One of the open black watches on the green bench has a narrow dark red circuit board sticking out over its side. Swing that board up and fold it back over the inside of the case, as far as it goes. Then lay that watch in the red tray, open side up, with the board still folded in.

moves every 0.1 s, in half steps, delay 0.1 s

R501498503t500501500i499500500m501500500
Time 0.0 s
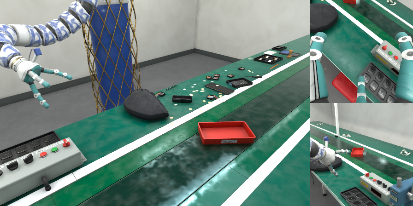C529 R403584434581554475457524413142t500418647i571541647m429541647e356551517

R515496506497500503500t500503501i496498502m504498502
R533496514491500505500t500507502i491495503m509495503
R559496525485500509500t500503501i496497502m504497502
R580500537480500511500t500511503i485491504m515491504
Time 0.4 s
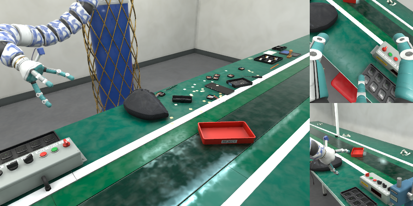C529 R408584436579555473457519412135t500423648i565537649m435537649e358553521

R601498544477500514500t500501499i501501498m499501498
R615498548474498515500t500500498i503502497m497502497
R626498552473498517500t500498497i506503496m494503496
R629496554473496517500t500502499i501500498m499500498
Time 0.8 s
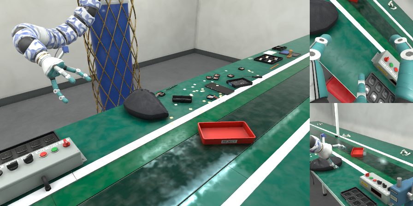C529 R426584443573558465456502410132t500426647i564537648m436537648e366558532

R631496555473494517500t500505500i498499499m502499499e550512550
R628498556476494516500t500506500i497498500m503498500
R629498554478492515500i496498500m504498500
R630498552480490511500t500503500i495497500m505497500
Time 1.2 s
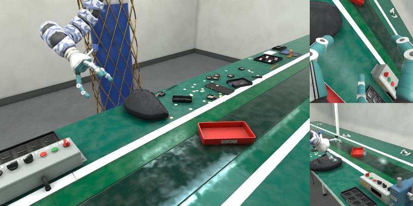C529 R449584451568560459459484410124t500432647i561535647m439535647e375560539

R629500554484490511500i497498501m503498501
R630498552484488511500t500510502i484491502m516491502e555498504
R630496552486488511500t500508500i497498500m503498500
R627500553488488512500t500501500i497499500m503499500
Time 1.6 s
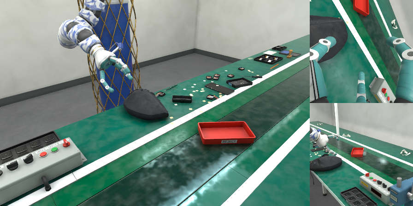C529 R471584460566561457467473410102t500440648i551529648m449529648e385560540

R629498554490488513500t500507499i490494499m510494499
R629496554490486513500t500504499i498499499m502499499e578494481
R628496551491486516500t500509499i494496499m506496499e585492476
R628498551491486516500t500502499i497499499m503499499e590490474
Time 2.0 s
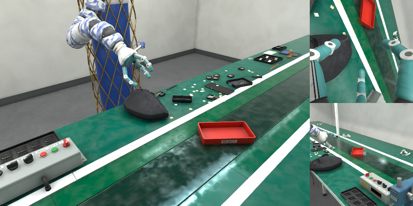C529 R493584468564564459476465409093t500445647i547527647m453527647e399559538

R628498551493484517500t500507500
R628496551495484517500t500507500i496498500m504498500
R628496551494484519500t500508500i496497500m504497500
R629498554495484522500i495497500m505497500e622480475
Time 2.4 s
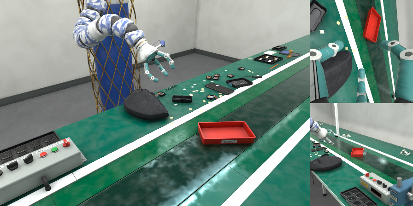C529 R515584476561569462488460409081t500453646i542525647m458525647e417557533

R629498554496484524500t500505500i496497500m504497500e631472474
R630494552499482528500t500505500i495497500m505497500
R628494551504482532500t500505500i496497500m504497500
R628494551506482535500t500506500i495497500m505497500
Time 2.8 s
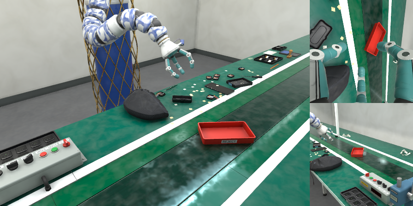C529 R538585485553578467504459409069t500459646i537521647m463521647e441552528

R621494548509482539500i495497500m505498500
R611494546509482539500t500505500i495498500m505498500
R599492539512482538500t500505500i495498500m505497500
R589494536513484536500t500505500i495497500m504497500
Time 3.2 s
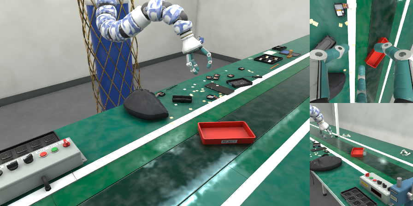C529 R557585492537590477523467408057t500465646i532519647m468519647e471543527

R580494532513484536500t500505500i495497500m505497500
R572494531512486532500t500505500i495497500m505497500
R561496526513486530500t500505500i495497500m505497500
R556496522512488527500t500505500i495497500m505497500
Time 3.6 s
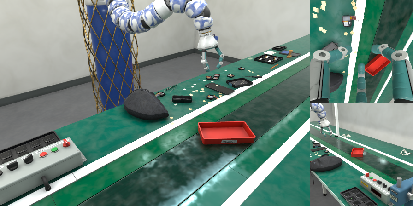C529 R569585497521597488536481409044t500471646i526515647m474515647e496532530

R548498521511490524500t500504500i495497500m505497500
R543498521509492524500t500506498i492495497m508496497
R539496517510492522500t500501500i499499500m501499500
R535498515509492519500t500503499i495497498m505497498
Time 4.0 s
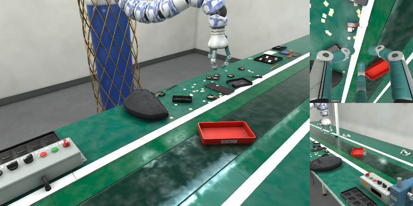C529 R577585500507600496543494410030t500477645i519511645m480512645e515521535

R529496515507492514500t500498501i501501501m499501501
R517496512505494509500t500503500i496498499m504498499
Rt500499501i502501501m499501501
hold
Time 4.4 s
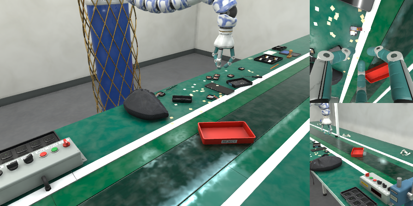C529 R580585502500600501547500412027t500478646i518511646m482511645e525514538

Rm498501501
R499498502
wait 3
R498496504
hold
hold
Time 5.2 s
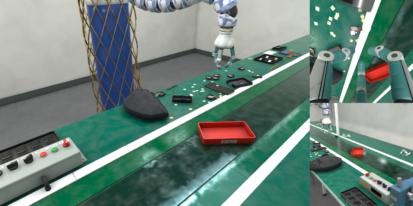C529 R580585502500600500547500412031t500476647i520512646m480512646e525514538

hold
R499500502
R499508502e504506502
R499522502e504522502
R501538503e504538502
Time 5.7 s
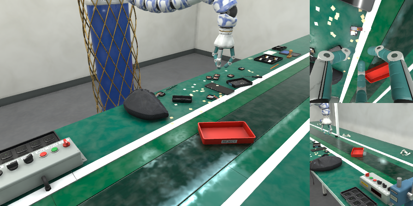C529 R580586502500600500547500412031t500476647i520512646m480512646e525515538

R501552503e504552502
R499564502e504560502
R499568502e502564501
R499566502e502562501
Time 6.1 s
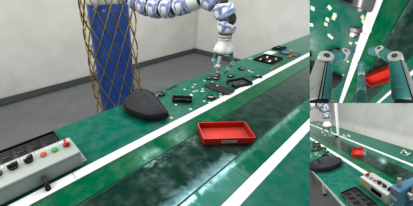C529 R580595502500600500547500412031t500476647i520512646m480512646e525525538

R499560502e502560501
R497556501e502558501
R497554501e502556501
R499554502e502556501
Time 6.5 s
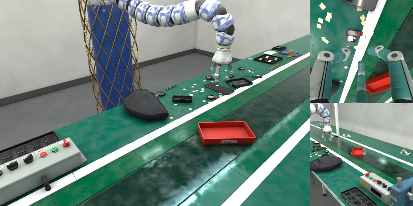C529 R580606502500600500547500412031t500476647i520512646m480512646e525535538

R499552502e502556501
R499542502e502552501
R499528502e500534500
Re504516500
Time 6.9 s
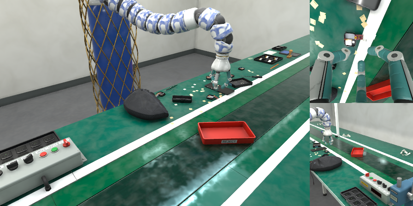C529 R580615502500600500547500412031t500476647i520512646m480512646e525544538

hold
hold
hold
R505520509497500501500e513498516
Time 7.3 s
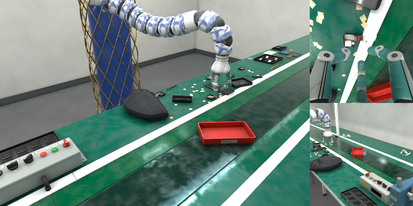C529 R580616502500600500547500412031t500476647i520512646m480512646e525545538

R510540513497502501500e519496526
R507552514e522500525
R503548508
R498538506
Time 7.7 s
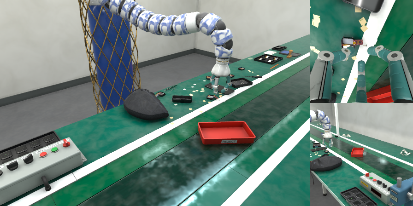C529 R582623503500600500546500411031t500476647i520512646m480512646e528544542

R498528504
R497522503
R496520505
hold
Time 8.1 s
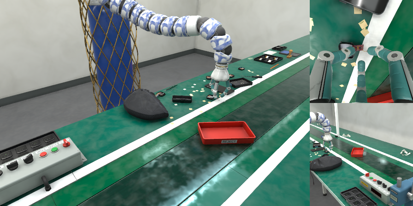C529 R581628503500600499546500411031t500476647i520512646m480512646e528547542

R497506503
R498500504t500505498i495497498m505497498
R498500506t500507497i491495496m509495496
R499498508t500508497i491495496m509494496
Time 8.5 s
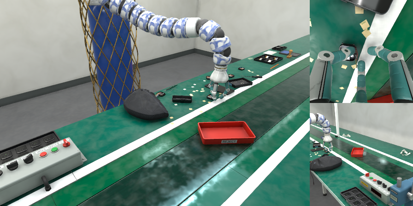C529 R581629504500600499546500411026t500478646i518511645m482510646e527548542

R499498508t500506498i493496497m508496497
R499498508t500499502i502501503m498501503
R495496507t500495502i505503503m495503503
R491492507t500502499i497498499m503498499e496498505
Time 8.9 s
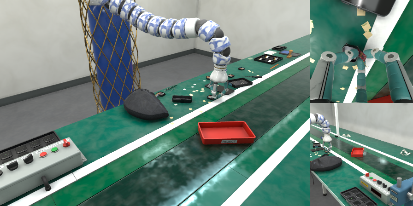C529 R581629505500600499546500411014t500483645i513507644m488507644e526549543

R483486508t500498501i503502501m497501501e488494508
R479482508m497502501e486488511
R477480512t500496502m494503502e487486514
R477482512i503502502m496503502e488484517
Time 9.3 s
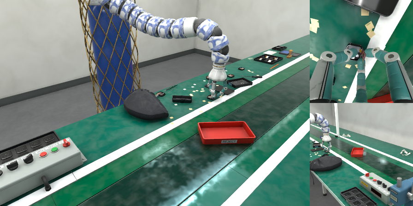C529 R578626506500600499546499411020t500481646i516509645m485509645e524548545

R478484515i502501501e492484518
R480488515
R482488516m499500500
R485484513
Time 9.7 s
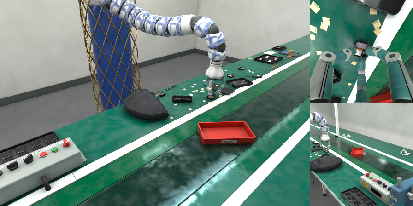C529 R575624508500600499546499411025t500479646i518510647m482511647e521546547

R489480510t500498500i502501500m498501500
R493470506
R494466504500502500500t500497500i503502500m497502500
R494472504496508494500i502501500m498501500
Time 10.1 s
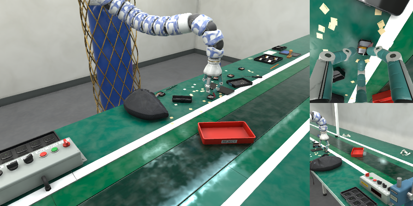C529 R573621509500600499546499411029t500478646i519511647m481511647e519545548

R494480504490514489500t500497500i503502500m497502500
R497486503487516485500i502501500m498501500e449516502
R497490503488514488500e443530480
R498494506491512490500e443534466
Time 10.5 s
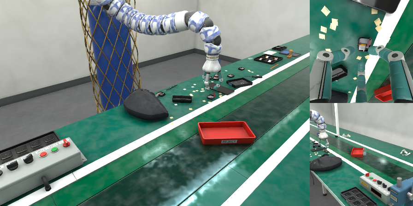C529 R572617509506600493539492408035t500475646i522513647m478513647e511546548

R497500507493510491500e448530469
R497500507494510489500e454524471
R496498505492512488500t500498500i502501500m499501500e449524471
R495496507488518482500
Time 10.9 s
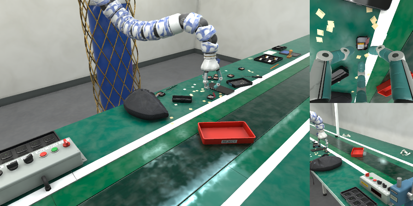C529 R572617510511599488532485407036t500474646i522513647m478513647e502551543

R494498508485522478500t500497500i503501500m498501500
R495498511486526472500i502501500m498501500
R493500510485526469500t500497500i502501500m497502500
R495498511486526468500m498501500
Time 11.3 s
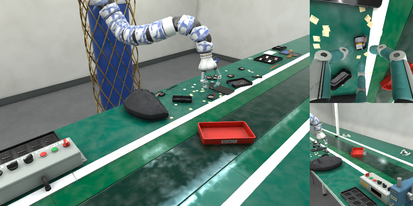C529 R572616511522595477517473405041t500471646i525514647m476514647e490555539

R493502512486526466500t500497500i503502500m497502500
R495500511487528464500
R493502510488526462500t500497500i503502500m497502500e449600513
R495500511488526462500e448604523
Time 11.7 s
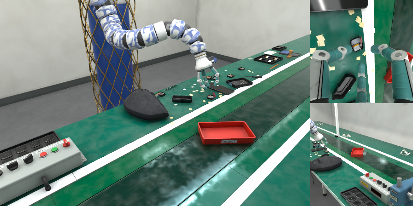C529 R571616512535587464495464407048t500468646i528516647m473516647e480562538

R497496507488526458500t500496500i504502500m496502500
R497492507489526456500
R495502507491522461500t500496500i504502500m496502500
R498506506494516469500t500497500
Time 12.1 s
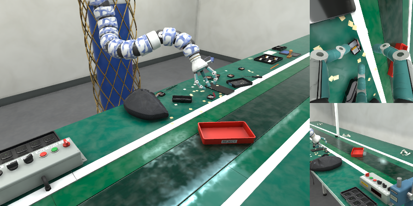C529 R571617513547575453473461412056t500464646i531518647m469518647e471577542

R499504506496510479500
hold
hold
R501500503498500499500
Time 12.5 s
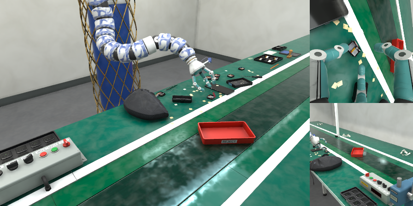C529 R570617513552568448463463415060t500462646i533519647m467519647e468580544

hold
hold
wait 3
R501498503
hold
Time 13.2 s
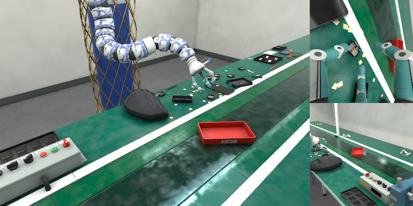C529 R571617513552567448463463415061t500462646i533519647m467519647e468580544

hold
R508508497
R514516489500498500500
R521528483500496500500
R522534479
R520538478498498499500
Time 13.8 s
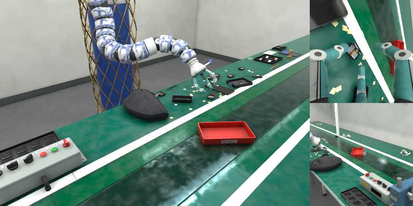C529 R573620511553567449464463414061t500462646i533519647m467519647e470582544

R519532482e511508500
R514524489e508506501
R508518491500500500500
R505510498
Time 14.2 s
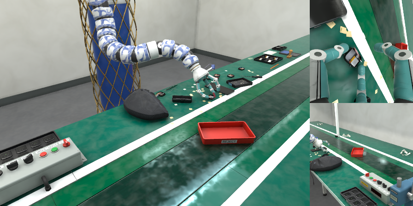C529 R576626507554567448465462414061t500462646i533519647m467519647e472584545

R503504503t500504500i497498500m503498500
R498504506t500503500i495497499m505497499
Rt500506499i490495497m510494497
Rt500506498i490495497m510494497
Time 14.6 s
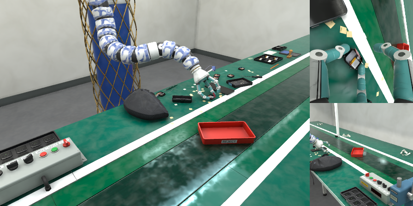C529 R577627507554567449465463414053t500466646i530517646m470517647e472584545

R499502502t500506499i492496498m508495498
Rt500506499
Ri497498500m505494499
Rt500506499m505493498
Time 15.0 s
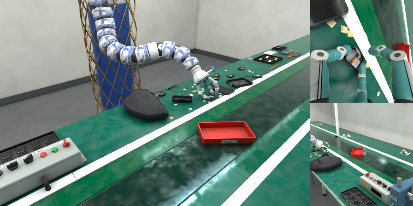C529 R576628508554567449465463414042t500468646i521512644m475517646e472584545

hold
hold
hold
R500488500
R502476496m505491498
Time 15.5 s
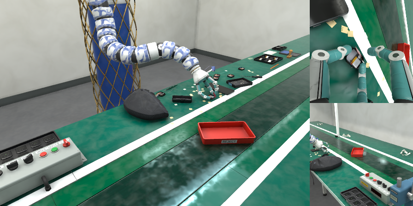C529 R576627507554567449465463414041t500469646i520511644m475517646e472584545

R501458483498504499500
R497448462498506499500
R494444434500512500500
R491446409500516500500
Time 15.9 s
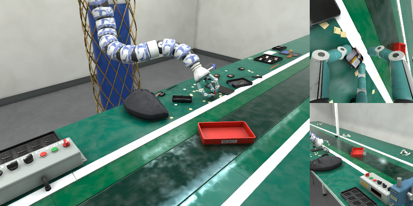C529 R576621503553566447463463415041t500468646i520511644m474516646e473580542

R490452391498518499500e516464463
R489458384498520499500e522474468
R486468381498520499500e526486470
R485476378498522499500e535488476
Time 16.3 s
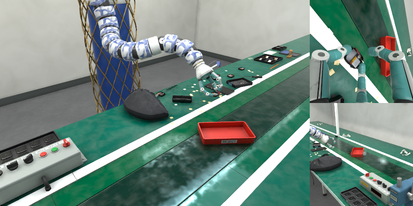C529 R574613484547566442454463419041t500468646i520511644m474516646e477576536

R490480378496522498500
R487484379496522498500
R486490376496520498500
R490490378496520498500
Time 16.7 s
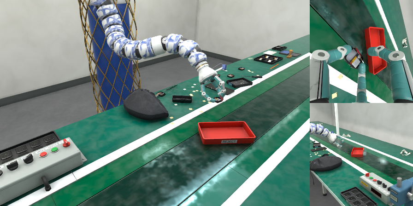C529 R572610462540566436444463426041t500468646i520511644m474516646e484572532

R490498387497520501500
R490500398498518499500
R489506406497518501500e567474492
R489510410498516499500e562480483
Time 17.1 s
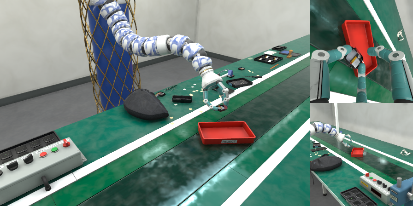C529 R570610442533565432436463433041t500468646i520511644m474516646e494567530

R493514412497516501500e565482476
R493520416497514501500e559482469
R497524420496514498500e559476465
R496532439498510499500e548474469
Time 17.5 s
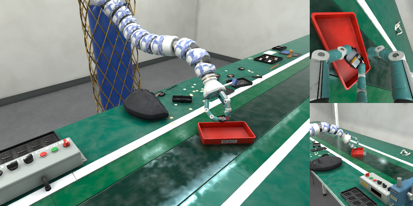C529 R568614426526565429430462440041t500468646i520511644m474516646e505564525

R500532461498506499500e543472477
R499526482
R501512494
hold
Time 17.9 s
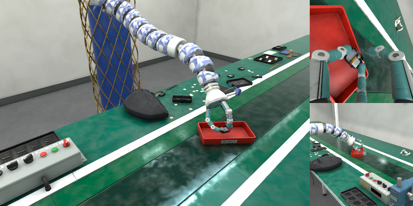C529 R567619419524564427427462443041t500468646i520511644m474516646e510560522

hold
Rm505491497
hold
R499498502
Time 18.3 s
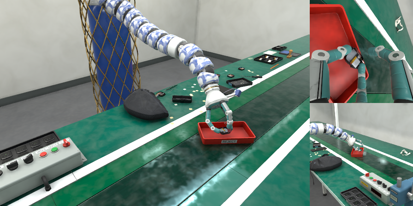C529 R567619419524564427427462443041t500468646i520511644m474516646e510561522

hold
R501506503
R501518503
R500526504
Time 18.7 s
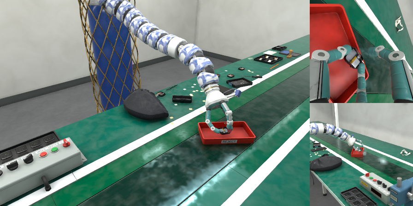C529 R567620419524564427427462443041t500468646i520511644m473515646e510560522

R503530503
R503526503
R501522503
R498516504
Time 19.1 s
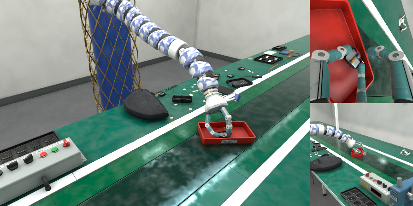C529 R568626419524564427427462443041t500468646i520511644m473515646e511561521

R500510504500500500500
R499504502
hold
hold
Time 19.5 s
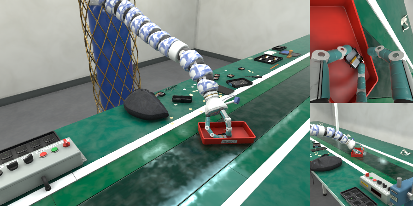C529 R568628419524564427427462443041t500468646i520511644m473515646e512562521

hold
R499498502t500504499m504495499
R501494503t500501500m501499500
R502492501t500498500i501501500m499501500
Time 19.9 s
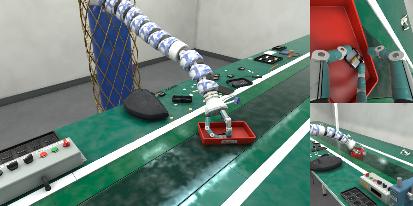C529 R568628419524564427427462443041t500468646i520511644m473516647e512562521

R500490500t500497500i503502500m497501500
R500484500
R498478504i502501500e503488503
R498462506i505503501e503482508
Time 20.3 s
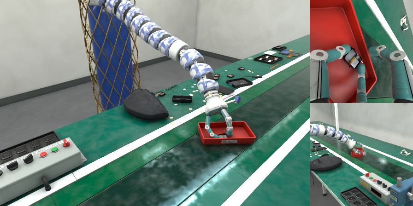C529 R568626419524564427427462443047t500465646i522513644m470517647e512561521

R497450507t500497500i509505502m497502500e501476513
R497438512i509505502e493484517
R495436517t500495501i509505502m495503500e483492519
R491436525t500495501i507504501m496502500
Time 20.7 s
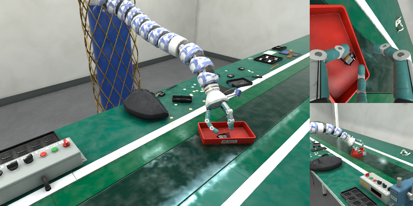C529 R567617420524564427427462443059t500462646i531518646m467519647e510558524

R489438530t500495500i506503500m495503500
R487442540t500494500i506503500m495503500
R485442546t500496500i504502500m497502500
R485448555t500495500i505503500m495503500
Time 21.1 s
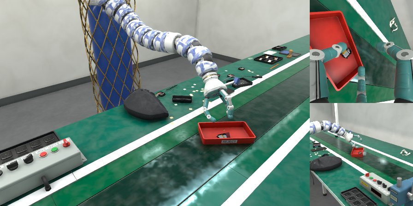C529 R565607426523564427427462443072t500456647i538522647m462522647e502562526

R484450556t500496500
R486458553t500496500i504502500m496502500
R486468546
R491482531i502501500
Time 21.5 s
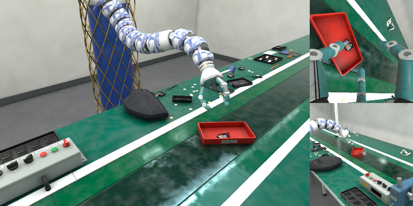C529 R563599435524564427428462443081t500451647i542524647m458524647e494565527

R495488515
hold
hold
hold
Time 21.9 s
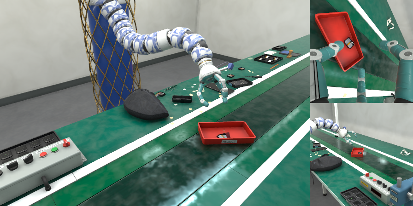C529 R562598437523564427427462443082t500451647i543524647m458524647e492565527

hold
hold
hold
hold
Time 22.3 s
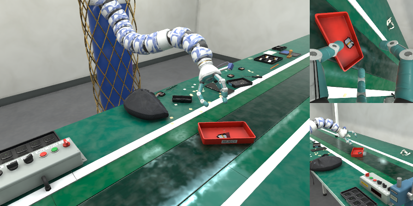C529 R562598437523564427427462443082t500451647i543524647m458524647e492565527

hold
hold
hold
hold
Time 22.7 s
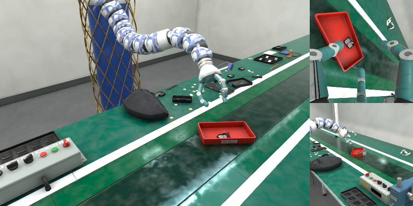C529 R562598437523564427427462443082t500451647i543524647m458524647e492565527

done
